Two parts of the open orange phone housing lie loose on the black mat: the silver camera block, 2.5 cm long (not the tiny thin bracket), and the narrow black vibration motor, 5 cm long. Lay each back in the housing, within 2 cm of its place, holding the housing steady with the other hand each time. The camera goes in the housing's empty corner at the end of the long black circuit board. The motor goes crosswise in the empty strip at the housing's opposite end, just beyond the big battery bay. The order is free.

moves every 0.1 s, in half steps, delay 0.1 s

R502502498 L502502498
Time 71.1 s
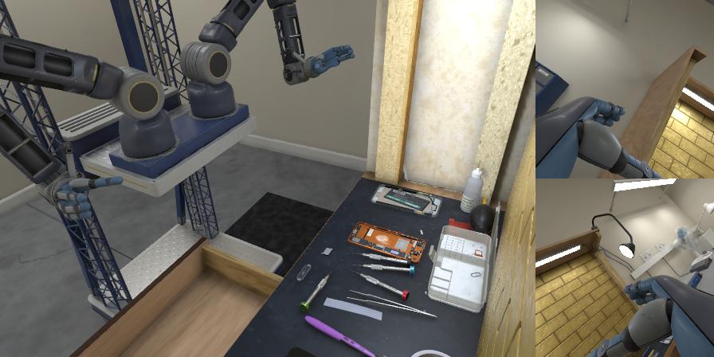C532 R417582389598485484481478404080t513490603i518589604m503590605r489590602e353522423 L539571528504483402409540489081t513510603i518411604m503411605r489410602e497517588

Lt506497501i500497499m500499500
Lt531478501i501492497m500492499r500497499
Lt548452489i503479488m500481496r499489496
L502504500t542431472i504474481m500470487r497477488
Lt509426461i504478481m500472483r496475483
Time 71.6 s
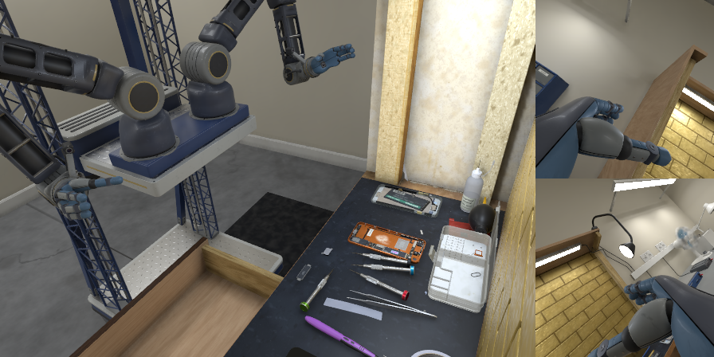C532 R417582389598485484481478404080t513490603i518589604m503590605r489590602e353522423 L539571528504483402409541489076t543490604i519402600m503401604r489406601e497517588

Lt488448469i502488488m500485490
Lt482473485i501496496m500492493r499493493
Lt490492496i499500500m500497497
Lt495504505i494520515m500518511r500507507
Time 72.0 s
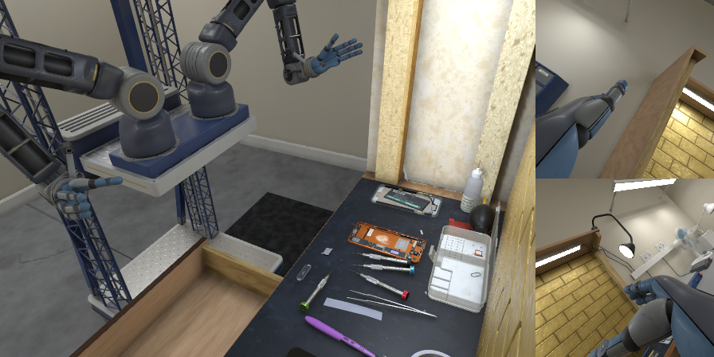C532 R417582389598485484481478404080t513490603i518589604m503590605r489590602e353522423 L539571528504483402409541489027t554418565i522383586m503374589r486381585e497517589

Lt493517510i492549522m500563514r502545517
Lt485529509i494566516m501584485r505577498
Lt475537500i498552505m502565461r506571464
Lt476531494r503538456
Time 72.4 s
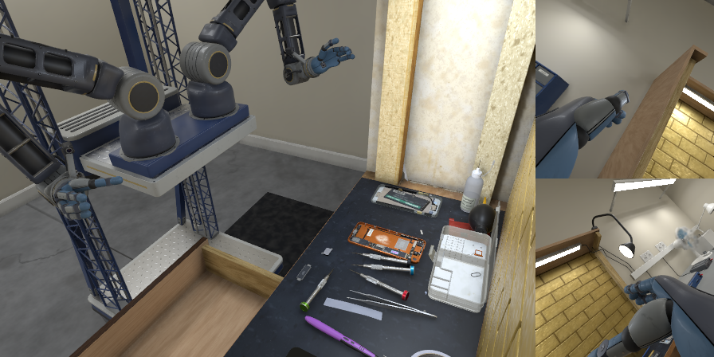C532 R417582389598485484481478404080t513490603i518589604m503590605r489590602e353522423 L539571528504483402409541489000t542431574i514428608m504436601r489428601e497517588

Lt483520495i500509498m501505482
Lt493508498i500503499
Lt498502499i500504499r500500497
Rm500499500 Lt499501499i500503499
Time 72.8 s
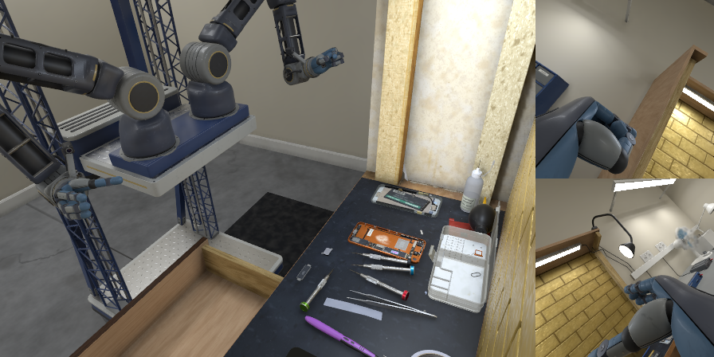C532 R417582389598485484481478404080t513490603i518589604m503590605r489590602e353522423 L539571528504483402409541489000t519461569i514456606m505463563r492466557e497517588

Ri498500500m500484499r500491501 Lt499501499
Ri496500500m500463488r500464495 Lt499501499
Ri496500500m501453468r502447473 Lt499501499
Ri497500500m502465463r502458456
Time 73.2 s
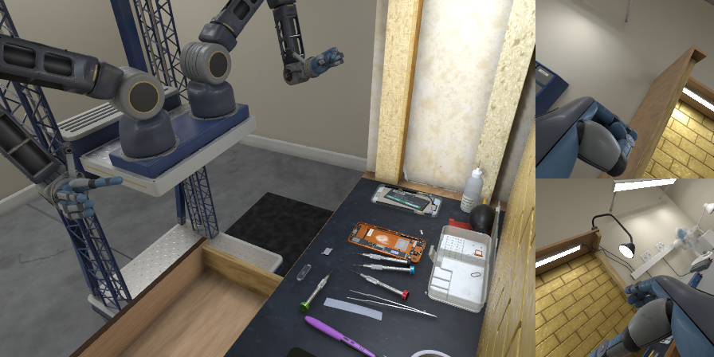C532 R417582389598485484481478404077t513490603i516589604m503571603r489575603e353522423 L539571528504483402409541489000t519462568i514459605m505463563r492466556e497517588

Rm501485474
hold
Rm500499495r500499494
Rt500501500i500499500m500500496r500500496
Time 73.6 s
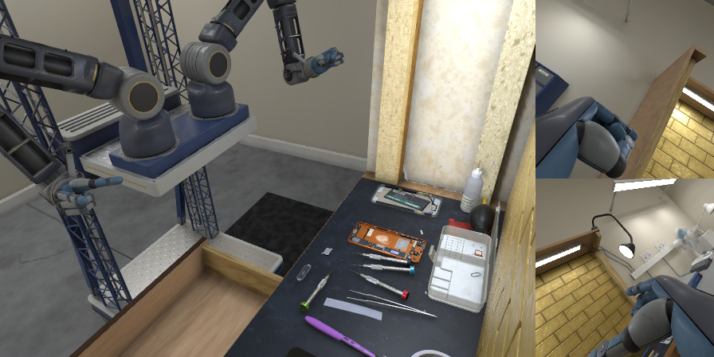C532 R417582389598485484481478404060t513489603i513589604m505537567r491534560e353522423 L539571528504483402409541489000t518463567i514459605m505463563r492466556e497517588

R506506496500498504500t500512501i500489501 L498506488504500498500
R512512492498496508500t500515501i500485501 L494508472508502494500
R528520490496490514500t500514501i500485501 L495516446516504486500
R550526492496484522500t500512500i500487500 L497526420526508478500
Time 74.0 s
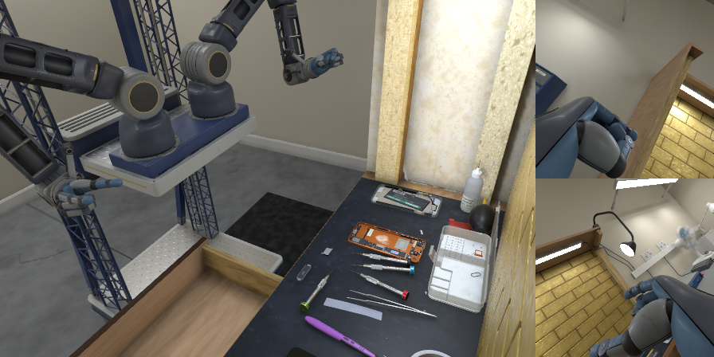C532 R418583388598488486483476404045t513499604i513578605m505537563r491534556e354521423 L539572525503485401410543491000t518463567i514459605m505463563r492466556e498517588

R568528495494480530500t500513500i500488500 L499532400532510474500
R576532495492478532500t500512500i500488500 L499536390536510472500
R580532495492476532500t500510500i500495500 L499538384536510470500
R584532497492478534500t500507500i500495500 L497538382536510470500
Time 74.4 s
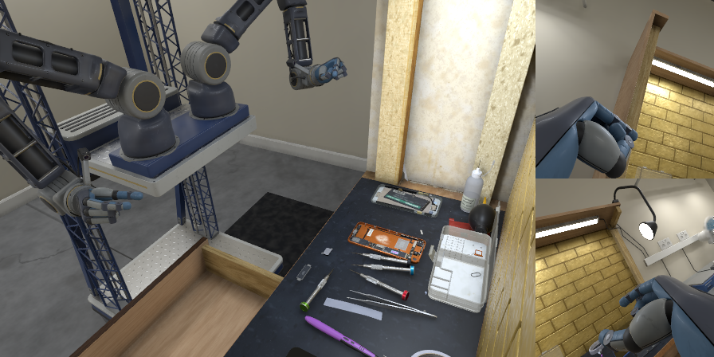C532 R431589388600507500502470405022t513514605i513563605m505537563r491534556e363520416 L538578505496508400419558508000t518463567i514459605m505463563r492466556e507518578

R586532501492478534500t500503500i500496500 L501540384536508470500
R588530505492478532500t500502499i500496499r500500499e562480483 L507542388536508470500
R588530509492478532500t501511497i501488497m500500498r500500498e564478487 L509542390536510472500
R586530513492478534500t500505499i500495499m500500499r500500499e570476491 L509542390536510472500
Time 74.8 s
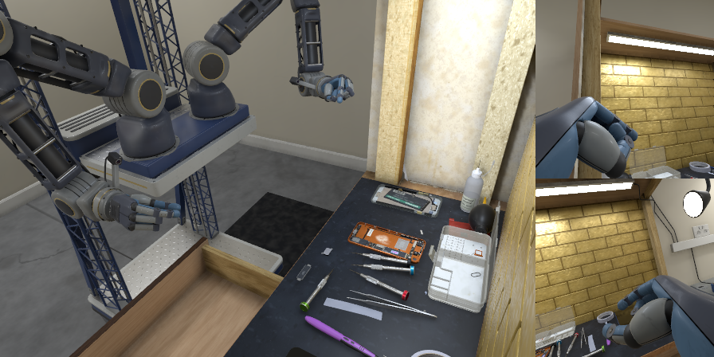C532 R450596389594531516526468409014t513521605i513557605m505537563r491534556e377516410 L538587480494535407435570530000t518463567i514459605m505463563r492466556e516518561

R586532513492478534500t500509498i500492498m500500498r500501498 L509544390536510470500
R586534513494478532500t499495502i499506502m500500501r500500501 L507546390536508470500
R584536513494478532500 L505548388536508470500
R582536511492478534500 L505550388538510470500e491488380
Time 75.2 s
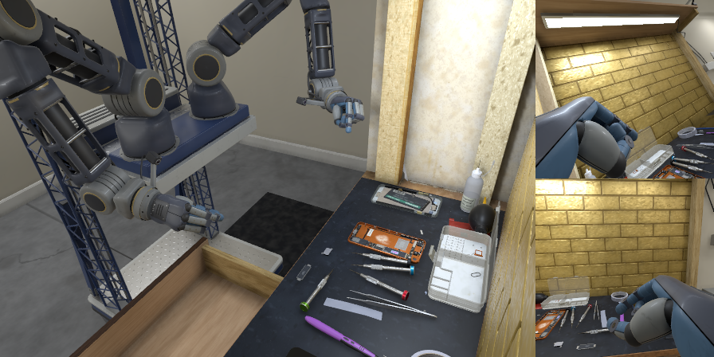C532 R468604392580554528548472417003t513528603i513551604m505536561r491534554e394512408 L539597457498560420454571554000t518463567i514459605m505463563r492466556e520517541

R580540511492478534500t500497500 L509552394538510470500e475486358
R580544509492478532500 L517554398536508470500e465492358
R578548505492478532500 L525558402536508470500e457504360
R574550503492478532500 L527562406536510472500e451514362
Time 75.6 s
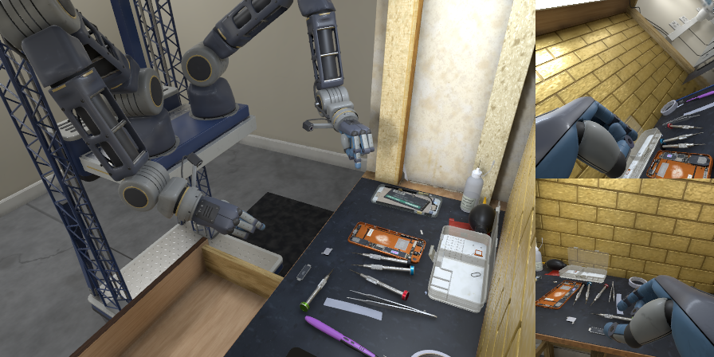C532 R484612395558573536567481429012t512522605i513556606m505537562r491534556e411511407 L542609434509579439474561575000t518463567i514459605m505463563r492466556e517516513

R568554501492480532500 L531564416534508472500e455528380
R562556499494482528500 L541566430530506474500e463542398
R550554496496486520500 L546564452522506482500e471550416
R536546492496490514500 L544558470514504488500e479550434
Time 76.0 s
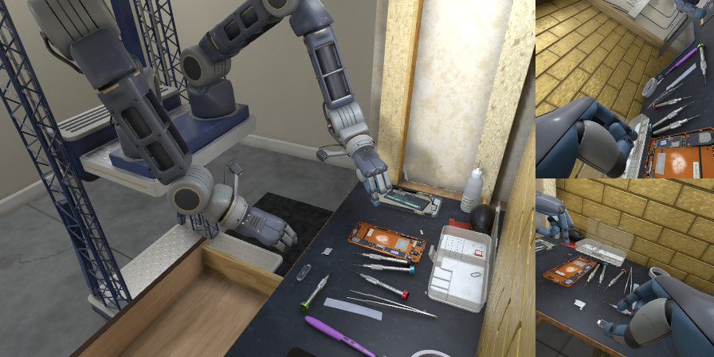C532 R498624395534586539580494441012t512522604i513557606m505537562r491534556e426516405 L549622417522589459490544589000t518463567i514459605m505463563r492466556e509523487

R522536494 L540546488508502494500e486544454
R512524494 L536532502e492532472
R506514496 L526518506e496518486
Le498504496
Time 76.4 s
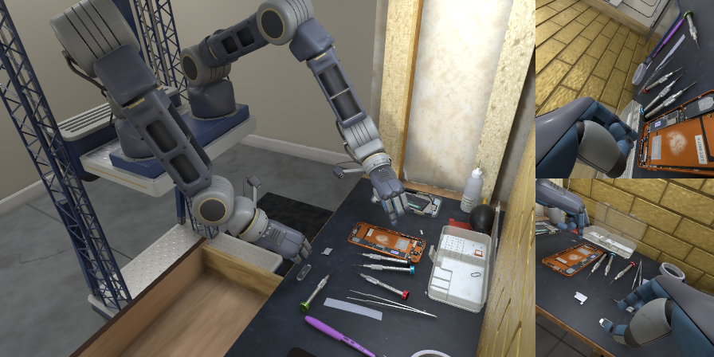C532 R503631394527588538583498445012t512522604i513557606m505537562r491534556e432522403 L558631414526590465494538592000t518463567i514459605m505463563r492466556e506534476

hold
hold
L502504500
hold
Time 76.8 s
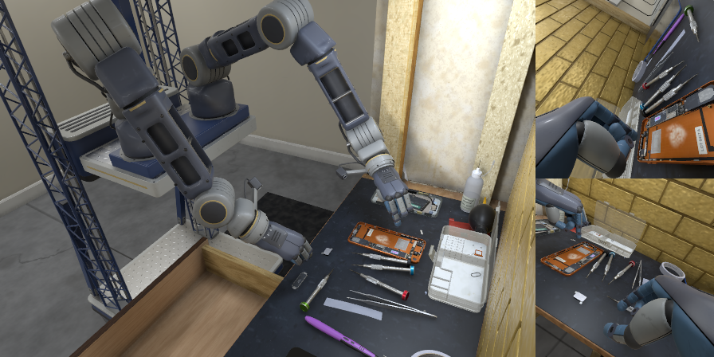C532 R503632394527588538583498444012t512522604i513557606m505537562r491534556e432522403 L559632415526590465494538592000t518463567i514459605m505463563r492466556e506535475

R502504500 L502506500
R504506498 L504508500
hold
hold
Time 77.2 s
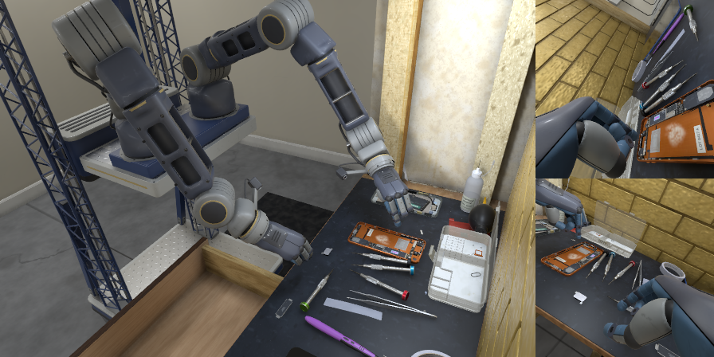C532 R503632394528588538583498444012t512522604i513557606m505537562r491534556e432522403 L559632415526590465494538592000t518463567i514459605m505463563r492466556e506535475

hold
R496504488 L502510498
R488506472 L500516496
R478510452e464514482 L500520496
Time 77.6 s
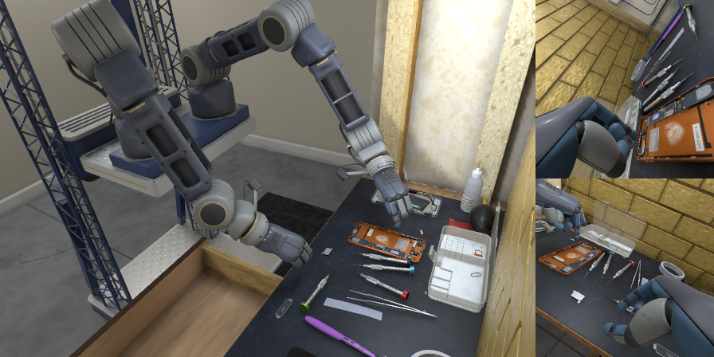C532 R503632392527588538583498444012t512522604i513557606m505537562r491534556e432523402 L559634415526590465494538592000t518463567i514459605m505463563r492466556e507536475

R473512440500502502500e462518480 L500524496e492512484
R471516432e472518484 L500526498e488516480
R473520432 L500526498502500498500e490516484
R477526440 L502526498e496514490
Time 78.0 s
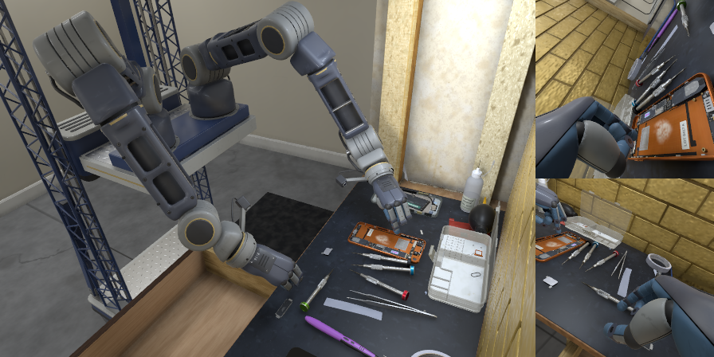C532 R497635379527588538583499444012t512522604i513557606m505537562r491534556e426527398 L559638414526590465494538592000t518463567i514459605m505463563r492466556e506539472

R484530452500502500500 L502524498e500514494
R492528470 L500520498e500510496
R500522486 L500514500
R502512494 L502506500
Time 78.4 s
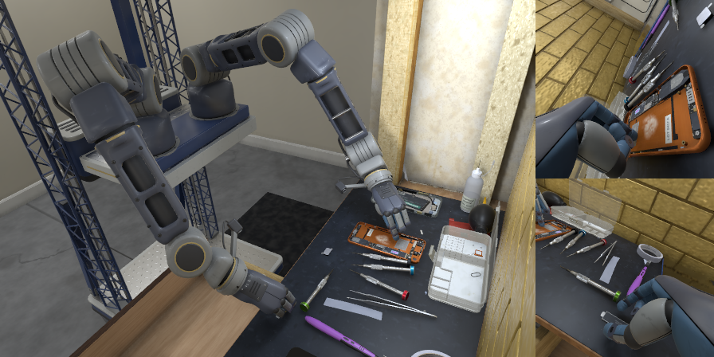C532 R493640371528588538582499443012t512522604i513557606m505537562r491534556e426533396 L559642414527590466494537593000t518463567i514459605m505463563r492466556e506543470

R502508498
hold
L502504498
hold
R502506498 L502506500
R504510498500502500500 L502508500
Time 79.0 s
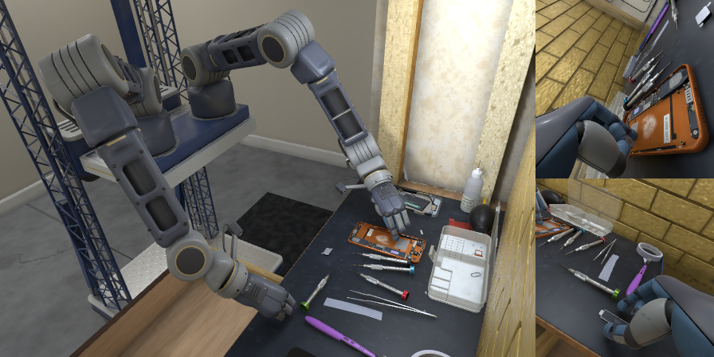C532 R493641370528588538582499443012t512522604i513557606m505537562r491534556e426534395 L559642414527590466494537593000t518463567i514459605m505463563r492466556e506543470

Li500501500
R502506498500502500500
hold
hold
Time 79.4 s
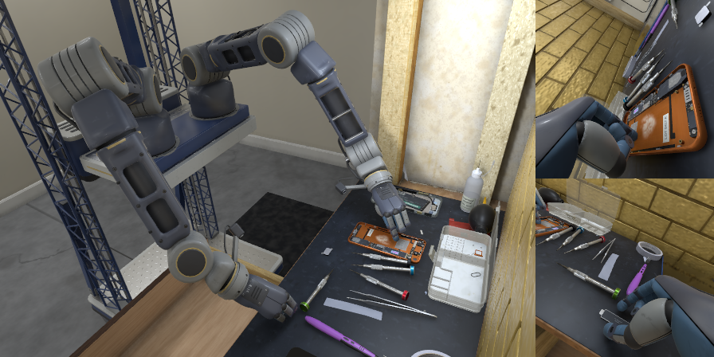C532 R494642370528588537581498442012t512522604i513557606m505537562r491534556e426535395 L559642414527590466494537593000t518463567i514459605m505463563r492466556e506544470

R502504498 L502508500
Rt500506500i500494500
R502506500
R502504500i500493500
Rt500504500i501493500
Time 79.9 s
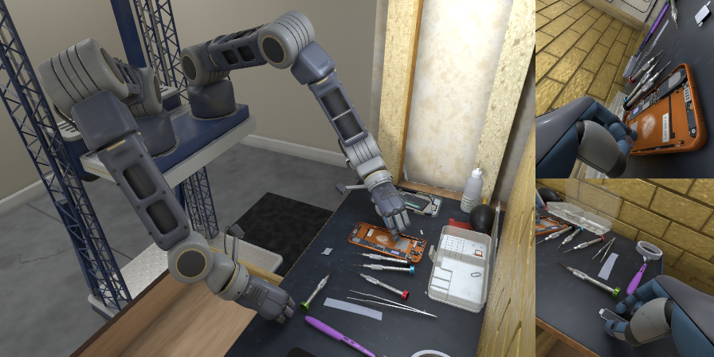C532 R494642370528588537581498442005t513526605i513552606m505537562r491534556e426535394 L559642414527590466494537593000t518463567i514460605m505463563r492466556e506544470

Rt500504500i501493500
Rt500504500i501493499
Rt500502499i501495498
R502506498t500507498i501491497m500500498r500500498
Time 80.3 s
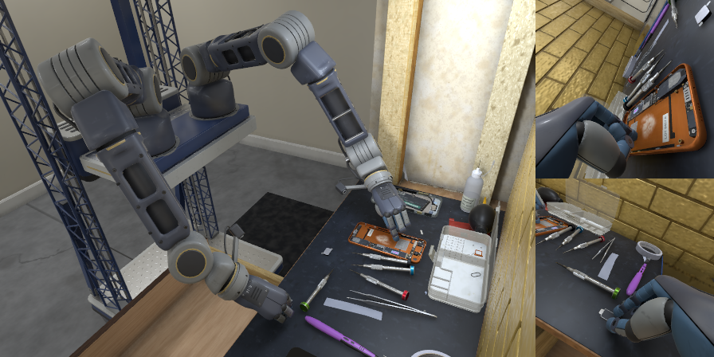C532 R494642370528588537581498442000t513529605i514544606m505537562r491534556e426535394 L559642414527590466494537593000t518463567i514460605m505463563r492466556e506544470

Rt500507498i501493498m500500497
Rr500500497
R500508500t500506498i501493497m500500497
Rr500500498
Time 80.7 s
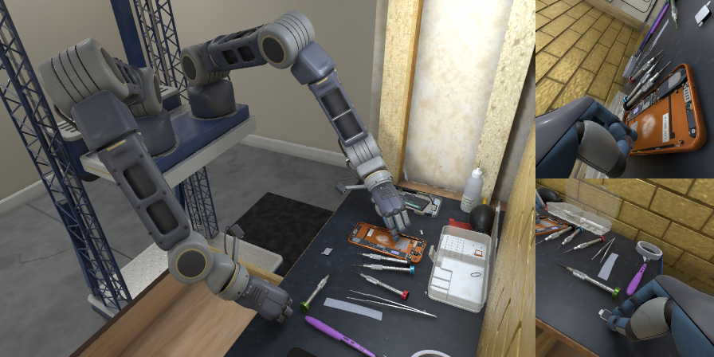C532 R494642370528588537581498442000t513531604i514542605m505537559r491534553e426535394 L559642414527590466494537593000t518463567i514459605m505463563r492466556e506544470

Rm501500497r500500498
hold
Rm500500497r500500498
Li500502499
hold
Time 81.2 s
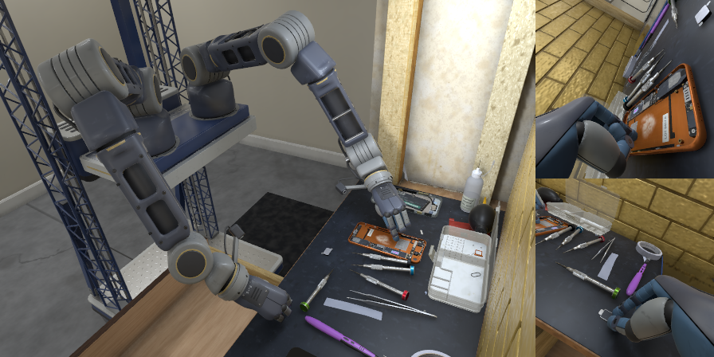C532 R494642370528588537581498442000t513531604i514543605m505537555r491534550e426536394 L559642414527590466494537593000t518463567i514459605m505463563r492466556e506544470

Ri501493498m500501499r500501499
hold
R502502500
R504496502
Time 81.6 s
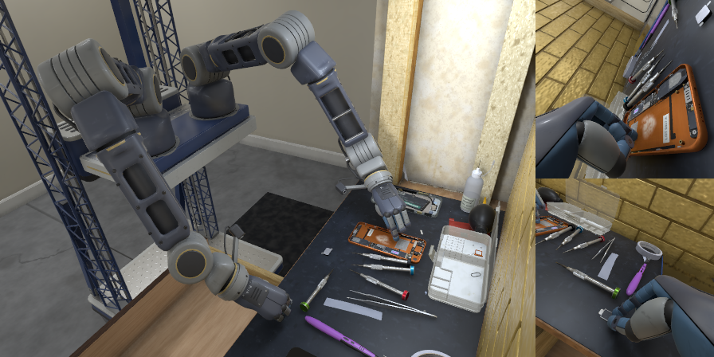C532 R494642370528588537581498442000t513532604i514542605m505538554r491535549e426536394 L559642414527590465494537593000t518463567i514459605m505463563r492466556e506544470

R510488508t500505499i501495498r500501499
R526478524t500503499i500497499m500500501r500501500 L500508500
R542474542m500499502r500500501
R555478557
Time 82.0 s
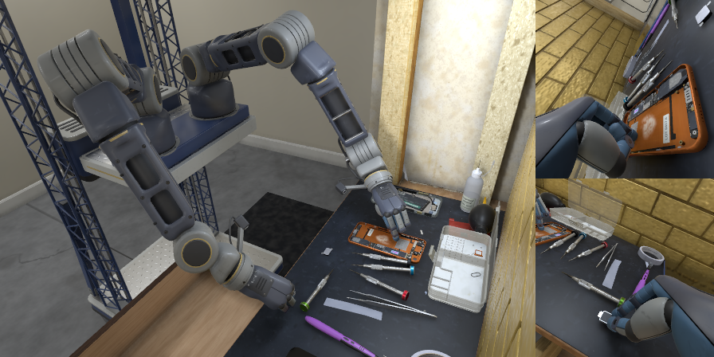C532 R497638374528588537581498442000t513530604i514540605m505538554r491535549e426533396 L559642414527590466494537593000t518463567i514460604m505463563r492466556e506544470

R565482565m500500502
R571488571500502498500
R571492571 Li500501500
R569498571
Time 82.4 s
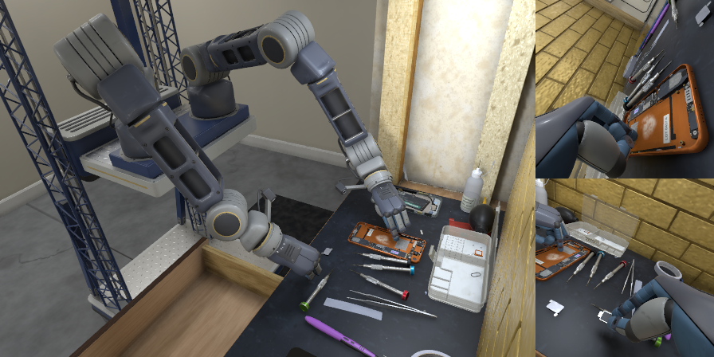C532 R511634389529588537581498441000t513531604i514541605m505537557r491535550e432529399 L559642414527590466494537593000t518463567i514460604m505463563r492466556e506544470

R569500571 Li500502499
R569502571500502500500 Li500501500
R569506571e579490557
R569510571e573496555 Li500502499
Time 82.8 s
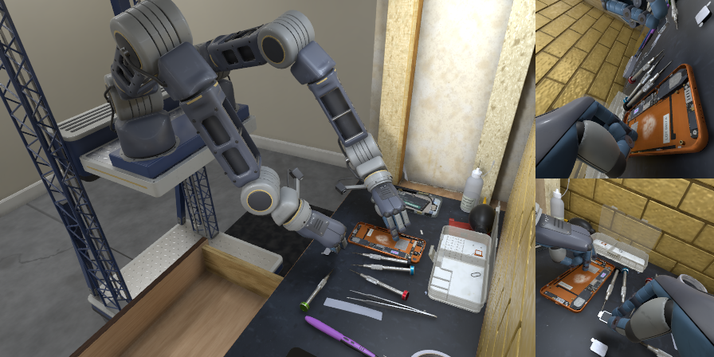C532 R526634404530588537581498441000t513531604i514541605m505537557r491535550e451524410 L559642414527590466494537593000t518463567i514460605m505463563r492466556e506544470

R567514569498502500500e577500563
R559520561e573504565
R550524548e558512553 Li500499500
R532524530e538512534
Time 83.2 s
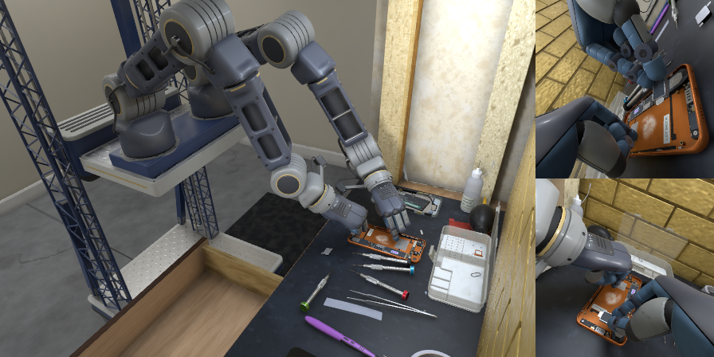C532 R539637418530588536580497440000t513531604i514541605m505537557r491535550e467525422 L559642414527590465494537593000t518463567i514460604m505463563r492466556e506544470

R516520514e524510520 Li500498500
R506514504e512504510 Li500502499
Re504500504
Li501504499
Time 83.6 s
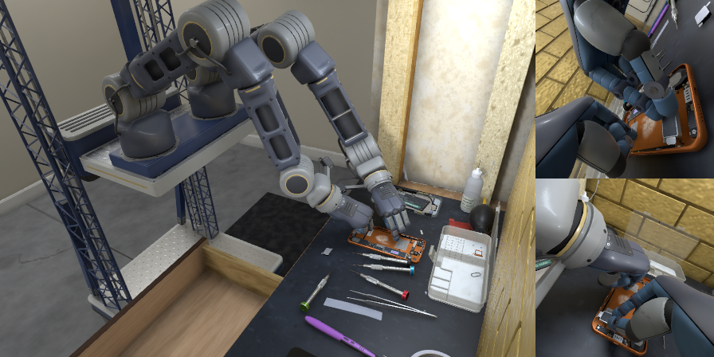C532 R542640421530588536580497440000t513531604i514541605m505537557r491535550e473528427 L559642414527590466494537593000t518463567i514459604m505463563r492466556e506544470

Li501505498
Li500501500
R502508498 Li500502499
R502512498 Li501507497
R500512498502500498500 Li501505498
R500512498
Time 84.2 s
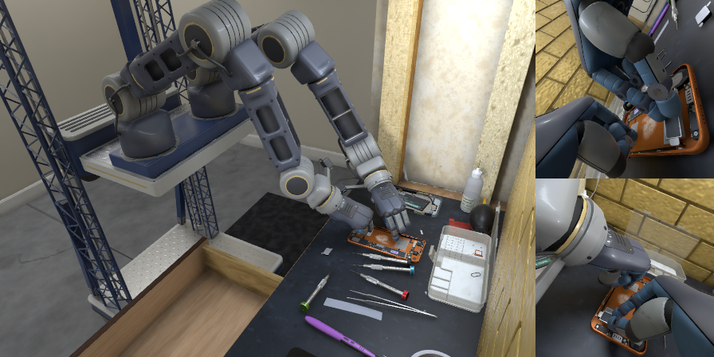C532 R542640421530588536580497440000t513531604i514541605m505537557r491535550e474529427 L559642414527590465494537593000t518463567i515460604m505463563r492466556e506544470

Li501505498
R502506500r500500501 Li501506497
Rt500502500i500501500m500499502r500499502 Li501507497
Rt500499500i499507500m500499504r500499504 Li501507497
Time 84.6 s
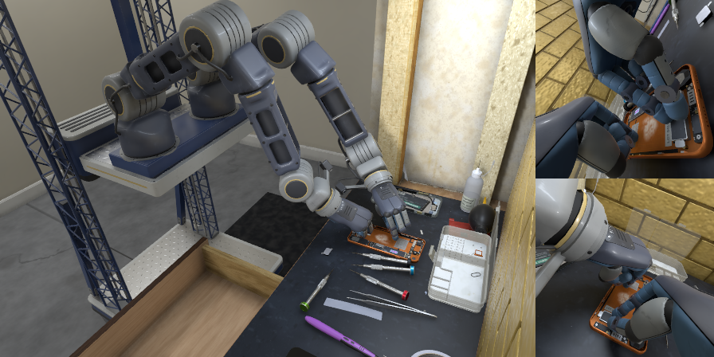C532 R542641421531588536580497440000t513531604i514541605m505537557r491535550e474530426 L559642414527590465494537593000t518463567i515463603m505463563r492466556e506544470

Rt500497500i498513501m500500505r500499505 Li501507497
Rt499496500i498513501 Li502508496
Rt499496500i499507500
Rt499496501i500501500 L500508502i501507496
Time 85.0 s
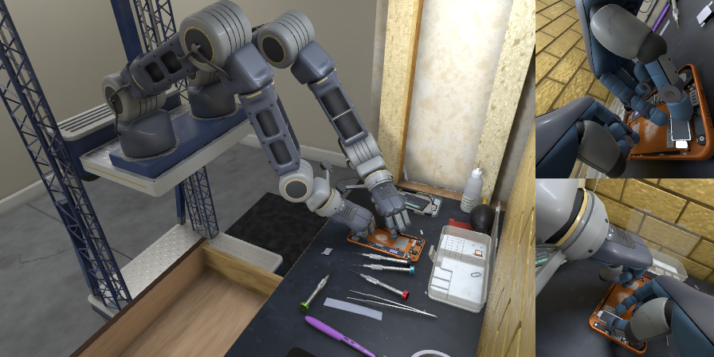C532 R542642421531588536580497440004t513528604i513552606m505537562r491534555e474530426 L559642414527590465494537593000t518463567i516467601m505463563r492466556e506543470

L502508502i501504498
hold
hold
R496492496
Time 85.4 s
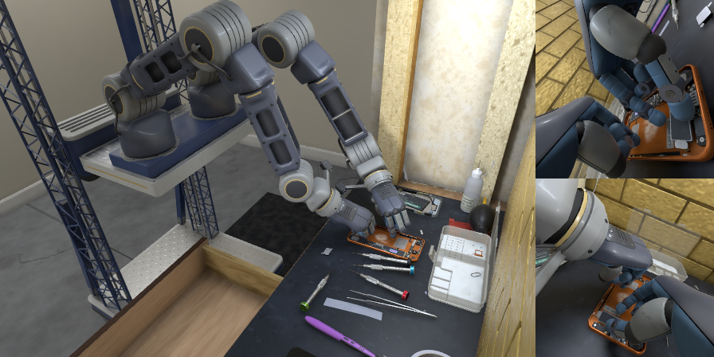C532 R542641421531588536580497440005t513527605i513552606m505537562r491534555e474530426 L559642414527590466494537593000t518463567i516470600m505463563r492466556e506543470

R488478492
R464468478500498500500t499500500 Li500501499
R438468463500496502500t500496500i500505500
R422484451500492502500e428472451 Li500499500
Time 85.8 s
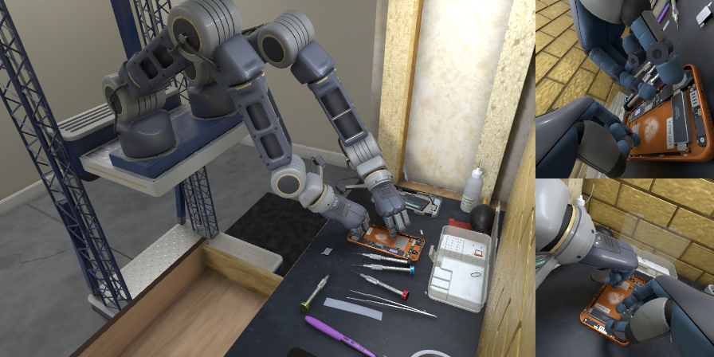C532 R536636418530588536580497441007t512525605i513552606m505537562r491534555e470525425 L559642414527590466494537593000t518463567i516469600m505463563r492466556e506543470

R420504449500490502500e429492443
R438522455500492502500 Li499499501
R460532468502494502500
R480532480 Li500501500
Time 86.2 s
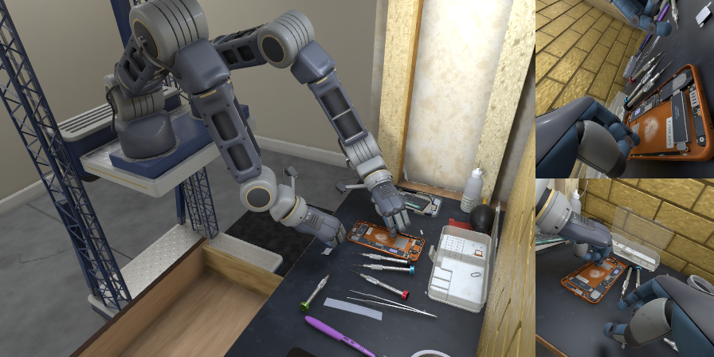C532 R521637409527588538584498446013t512522605i513557606m505537562r491534555e457523415 L559642414527590466494537593000t518463567i516469600m505463563r492466556e506543470

R494526490 L502508500
R502516496
hold
hold
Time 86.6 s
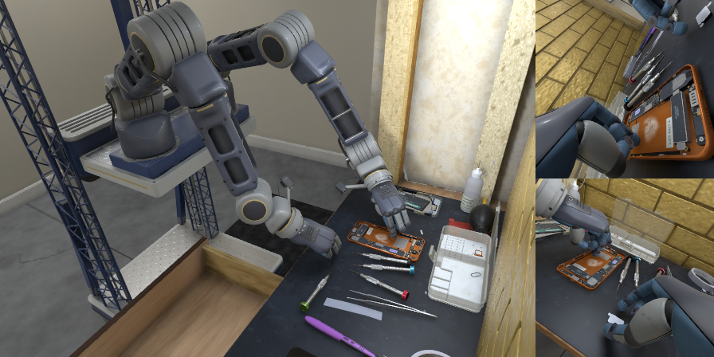C532 R519641407526588539584499446013t512522605i513557606m505537562r491534555e456527412 L559642414527590466494537593000t518463567i516469600m505463563r492466556e506543470

hold
R502506498500502500500 Li500499500
R502510498500504500500 L500508500
R502514498500504500500 Li499498501
R502512498498504500500 Li499498501
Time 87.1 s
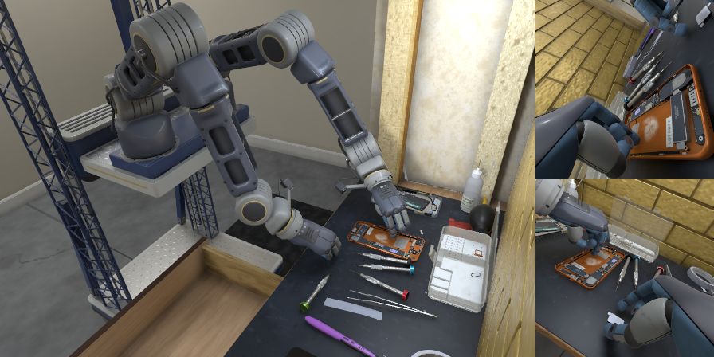C532 R519642406527588538583498445013t512522605i513557606m505537562r491534555e457528412 L559642414527590466494537593000t518463567i516468600m505463563r492466556e506543470

R502508498498504500500
L502508498i499498501
R502506500t499508500i500494500 Li499497501
hold
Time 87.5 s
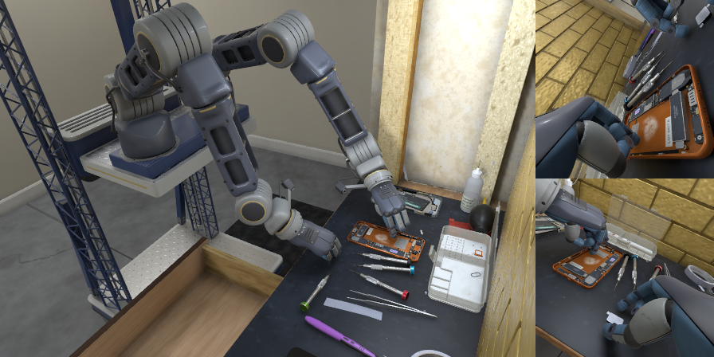C532 R519642406528589537582498443013t513521605i513557606m505537562r491534555e458528413 L559642414527590466494537593000t518463567i516468601m505463563r492466556e506543470

Ri500494500
R502506500t499508499i501494500
Rt499508499i501494500
Rt499507499i501493499 Li499499501
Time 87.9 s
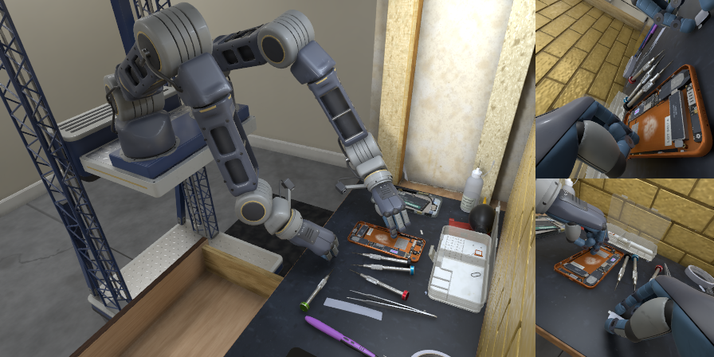C532 R519642406528589537582498443002t514528605i514549606m505537562r491534555e458528413 L559642414527590466494537593000t518463567i516467601m505463563r492466556e506543470

Rt499504499i500496499
Rt499507497i501492497m500500498r500500498
Rt499508497m500500497
Rt499508497i501493497r500500497
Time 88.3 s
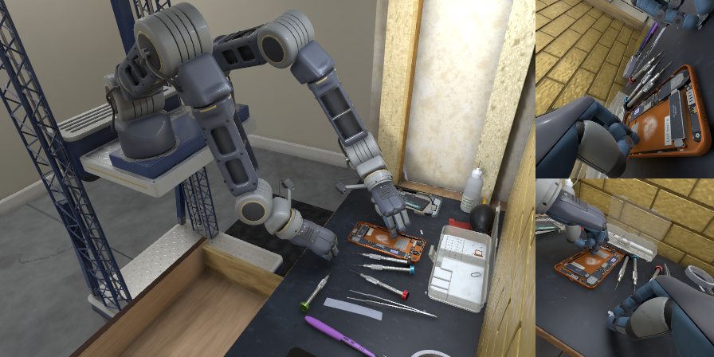C532 R520642406528588537582498443000t514533604i514544605m505537561r491534554e458528413 L559642414527590466494537593000t518463567i516467601m505463563r492466556e506543470

Ri501494498m500500497
Rr500500498
Rm500500497r500500498
R502498498r500500498
R504492498
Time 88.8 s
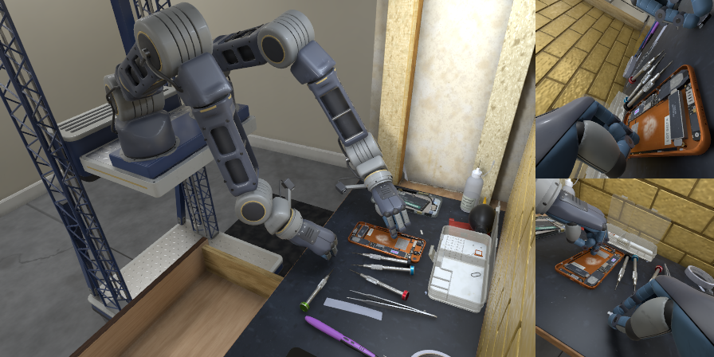C532 R520642406528588537582498443000t514533604i514544605m505537557r491534551e458528413 L559642414527590466494537593000t518463567i516467602m505463563r492466556e506543470

R518482496500500498500t500505499i501495498m500500498r500501498 Li499499501
R538472492496500494500t500503500i500497499m500500499r500501499
R560470489492500488500 Li499498501
R576476487488498482500m500500501r500500501e524506516 Li499498500
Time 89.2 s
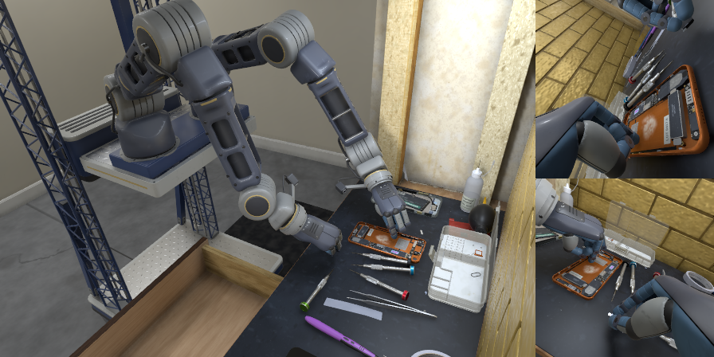C532 R523638405530588536582495443000t513533604i514544605m505537555r491534549e459526414 L559642414527590466494537593000t518463567i515466602m505463563r492466556e506543470

R586484485484498478500m500500502e532520512
R590492483484500476500e538532512 Li499499500
R590502483484500476500e540542510 Li499498500
R590510483484500476500e540552508
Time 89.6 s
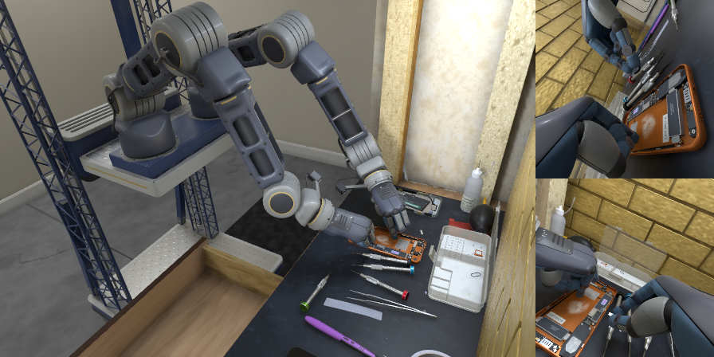C532 R541633402543586527580477445000t513534604i514544605m505537557r491535550e465530417 L559642414527590466494537593000t518464568i515464603m505463563r492466556e506544470

R582516485486500478500 Li499497500
R568524487490500486500
R548526490494500492500i501496499 Li499497501
R528524496 Li499496501
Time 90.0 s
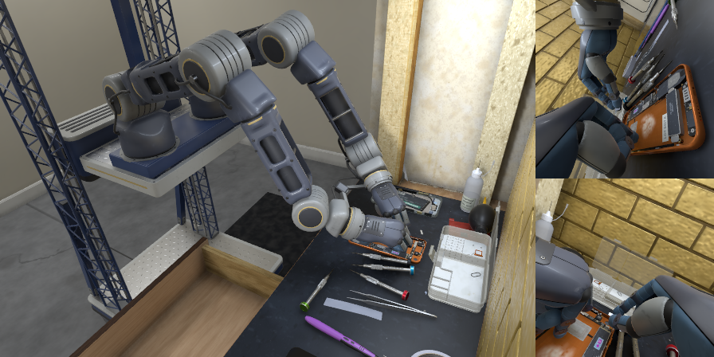C532 R559635399556581520576460449000t513534604i514544605m505537557r491535550e473542419 L559642414527590466494537593000t518464568i515463603m505463563r492466556e506544470

R512520496 Li498495501
Ri500497499 Li498495501
Li498494501
L502508498
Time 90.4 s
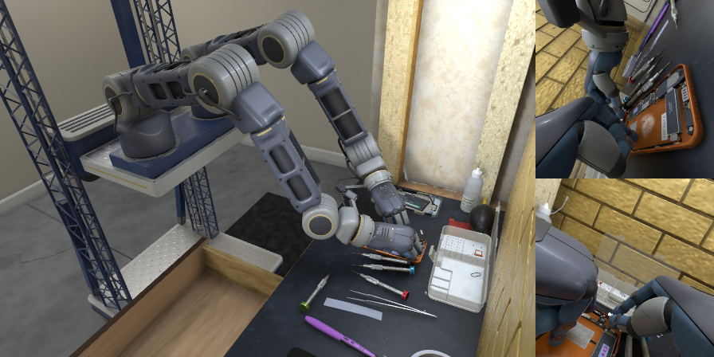C532 R563639398557580519575458449000t513534605i514544605m505537557r491535550e476547419 L559642414527590466494537593000t518464568i515462604m505463563r492466556e506544470

Li498494501
L502506500
hold
Li498494501
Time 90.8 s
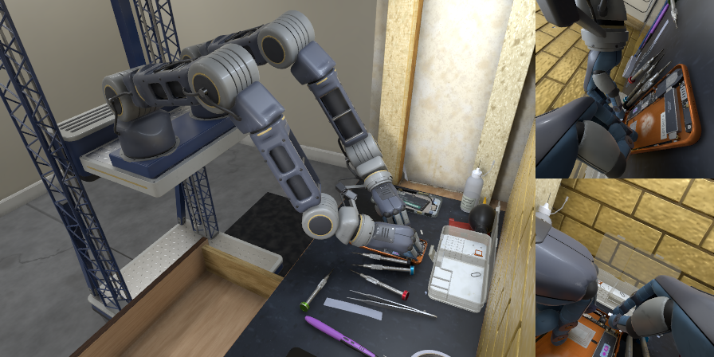C532 R563639398557580519575458449000t513533605i514544605m505537557r491535550e476547419 L559642414527590466494537593000t518463568i515460604m505463563r492466556e506544470

R502506498 L502506498
R504512498
R506514496500498500500
R504514498500496500500
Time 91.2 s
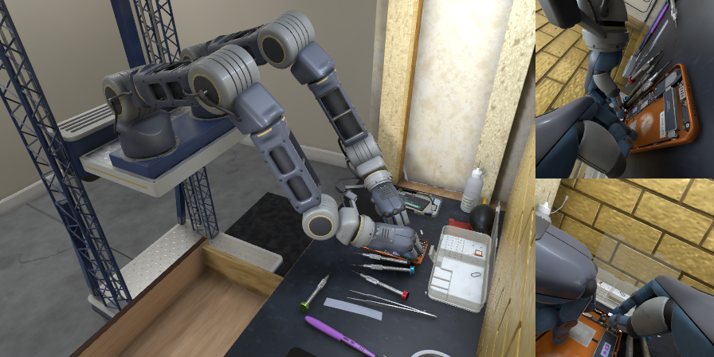C532 R563639398557580519575458449000t513533605i514544605m505537557r491535550e476548419 L559642414527590466494537593000t518463567i514459605m505463563r492466556e506544470

R502512498
R502508498500498500500
R502508498t500501499i500498499m500500501r500500501 L502508498
Rt500497500i500502500m500499503r500500503
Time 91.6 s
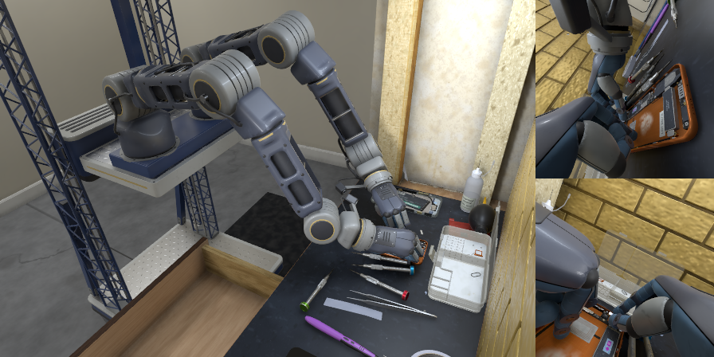C532 R563641398557580520576458451000t513534604i514544605m505537557r491535550e476550418 L559643414527590466494537593000t518463567i514459605m505463563r492466556e506544470

Rt499494500i499506500m500500504r500499505 L500506500
Rt499493501i499507500m500500504
Rt499492501m500500502
Rt499493501m500500501 L502506498
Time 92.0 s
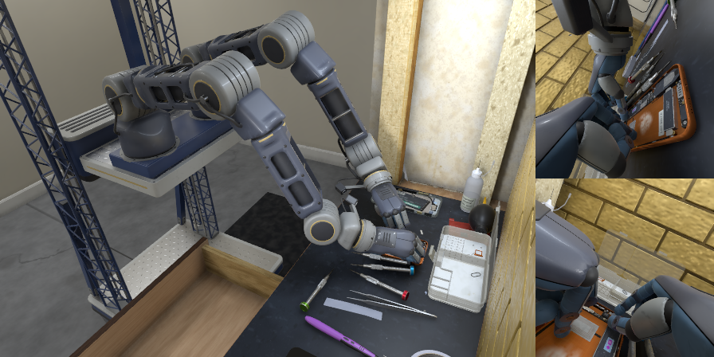C532 R563641398557580520576458451000t513532604i513549605m505537561r491534555e476550418 L559643414527590466494537593000t518463567i514458605m505463563r492466556e506544470

Rt499492501 Li499497501
Rt499492501 Li499497501
Rt499492501
Rt499492501 Li499499500
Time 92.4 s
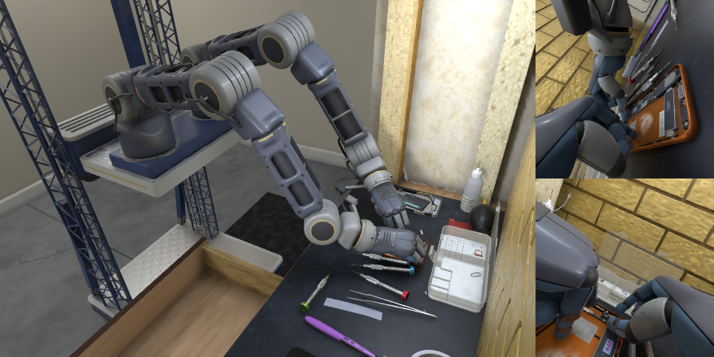C532 R563641397557580520576458451002t513529604i513552605m505537562r491534555e476550418 L559642414527590466494537593000t518463567i514457605m505463563r492466556e506544470

Rt499492502
Rt499492502 Li499499500
Rt499492502 Li500503499
Rt499492502 Li500504499
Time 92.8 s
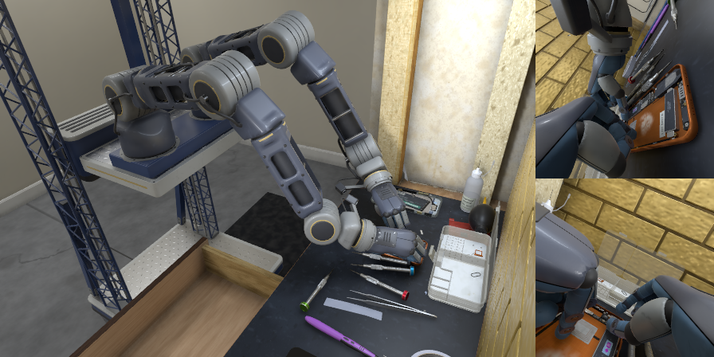C532 R563641397557580520576458451004t513528604i513552605m505537562r491534555e476550418 L559642414527590466494537593000t518463567i514457605m505463563r492466556e506544470

hold
Rt498492502 L502508500i500502499
Rt498491501
hold
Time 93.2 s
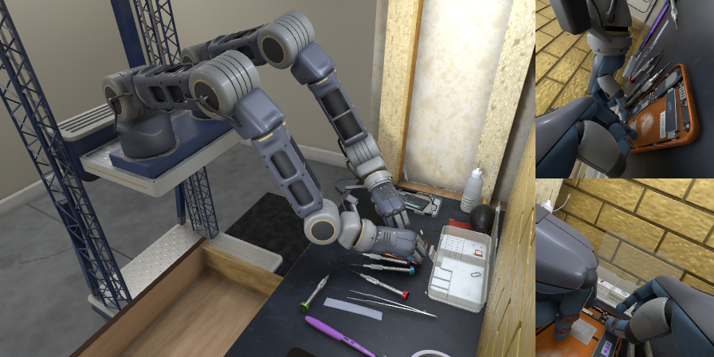C532 R563640397557580520576458451004t514527605i513552605m505537562r491534555e476550418 L559642414527590466494537593000t518463567i514459605m505463563r492466556e506544470

R500508502t497491501
R496500502
R490488502 L502504500
R476468500 L502494502
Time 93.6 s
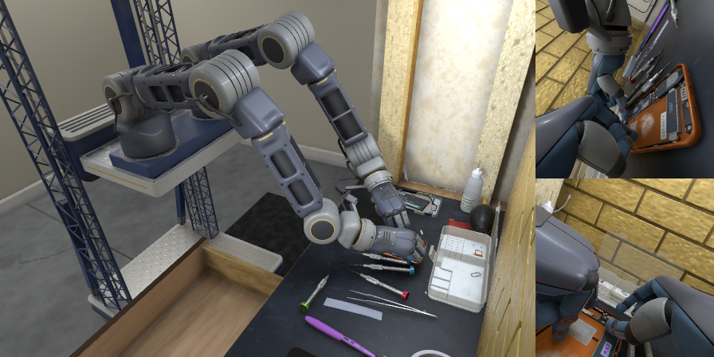C532 R563640398557580520576458451006t513526604i513552605m505537562r491534555e475549418 L559642414527590465494537593000t518463567i515461604m505463563r492466556e506544470

R464452496t500492500i500508500e470438494 L498480502
R452446492t501486499i499519500e460432490 L490454504i500499500
R444450489t501477499i499530500 L480436510i500499500
R440454487t501476498i500527499 L472432516i500499500
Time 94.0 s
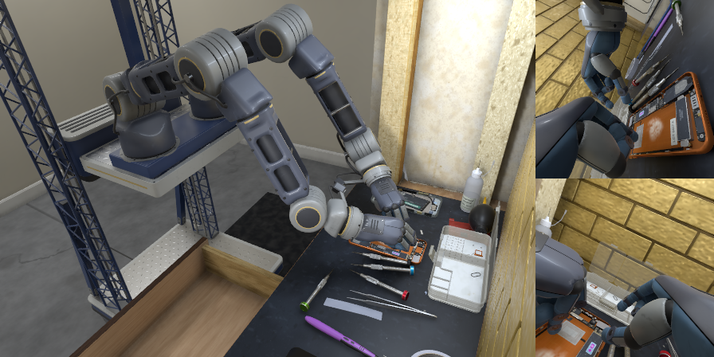C532 R555631397557580520576458451022t511514605i513560606m505537562r491534555e470538417 L558637414527590466494537593000t518463567i515462604m505463563r492466556e504539471

R436458485t501483498i501518498 L464438520i500499500
R434460483i501508498 L456442524i500499500e450432506
R434464483 L452446526i500499500e446438503
R438470483 L456456524i499500500e456444512
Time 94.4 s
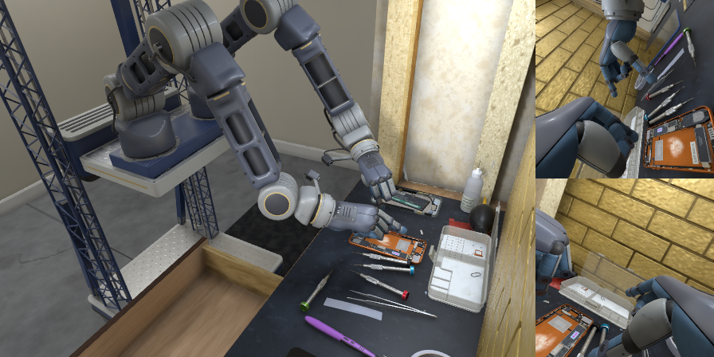C532 R541620394557580520576458451059t513490603i513587604m505537562r491534555e461526416 L550622419527590466494537593000t518463568i515463604m505463563r492466556e496523473

R448476486 L464466520i499500500e468452516
R464486488 L474478514i500499501
R480494492 L484488508i500498501
R492500498 L494498504i500497501
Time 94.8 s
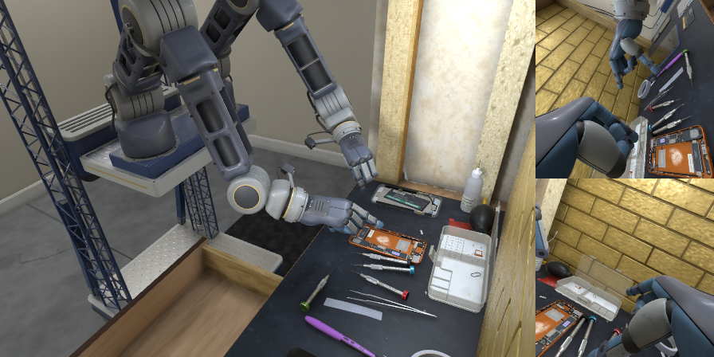C532 R530614391557580520576458451061t513490603i513589604m505537562r491534555e453519415 L541614423527590466494537593000t518463568i515462604m505463563r492466556e489514476

hold
L502504500
R504504498
hold
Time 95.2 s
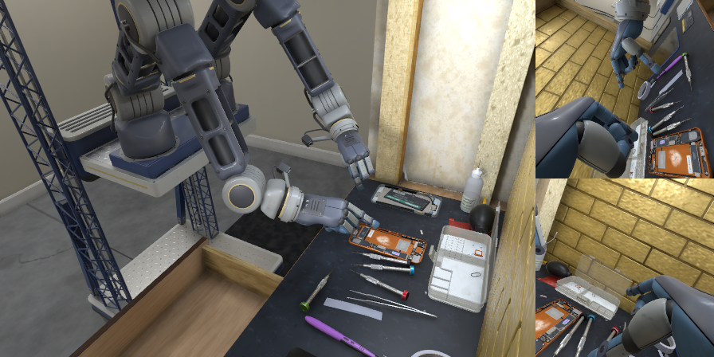C532 R528614391557580520576458451061t513490603i513589604m505537562r491534555e452518415 L540613424527590466494537593000t518463567i515461604m505463563r492466556e488513476

hold
hold
hold
hold
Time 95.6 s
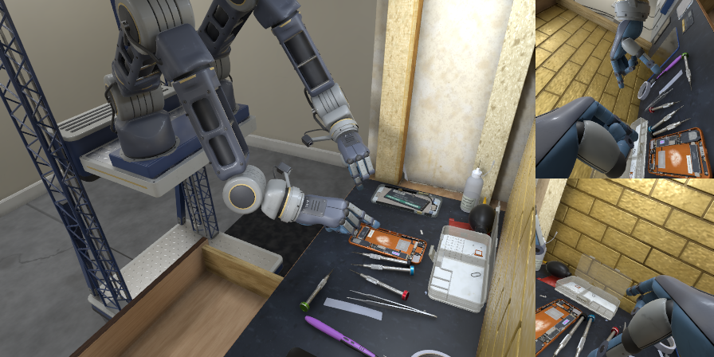C532 R529614391557580520576458451061t513490603i513589604m505537562r491534555e453518415 L540613424527590466494537593000t518463567i515461604m505463563r492466556e488513476

hold
hold
hold
hold
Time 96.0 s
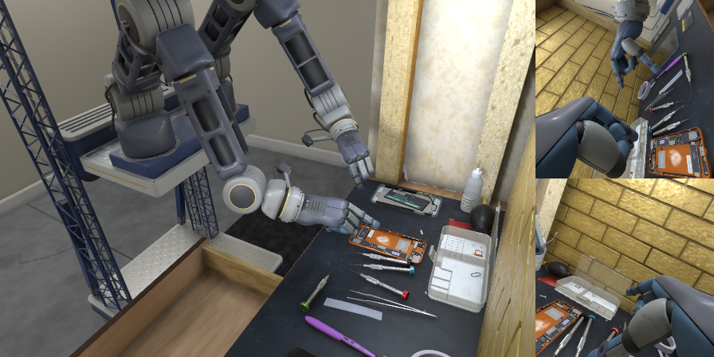C532 R529614391557580520576458451061t513490603i513589604m505537562r491534555e453518415 L540613424527590466494537593000t518463567i515461604m505463563r492466556e488513476

done
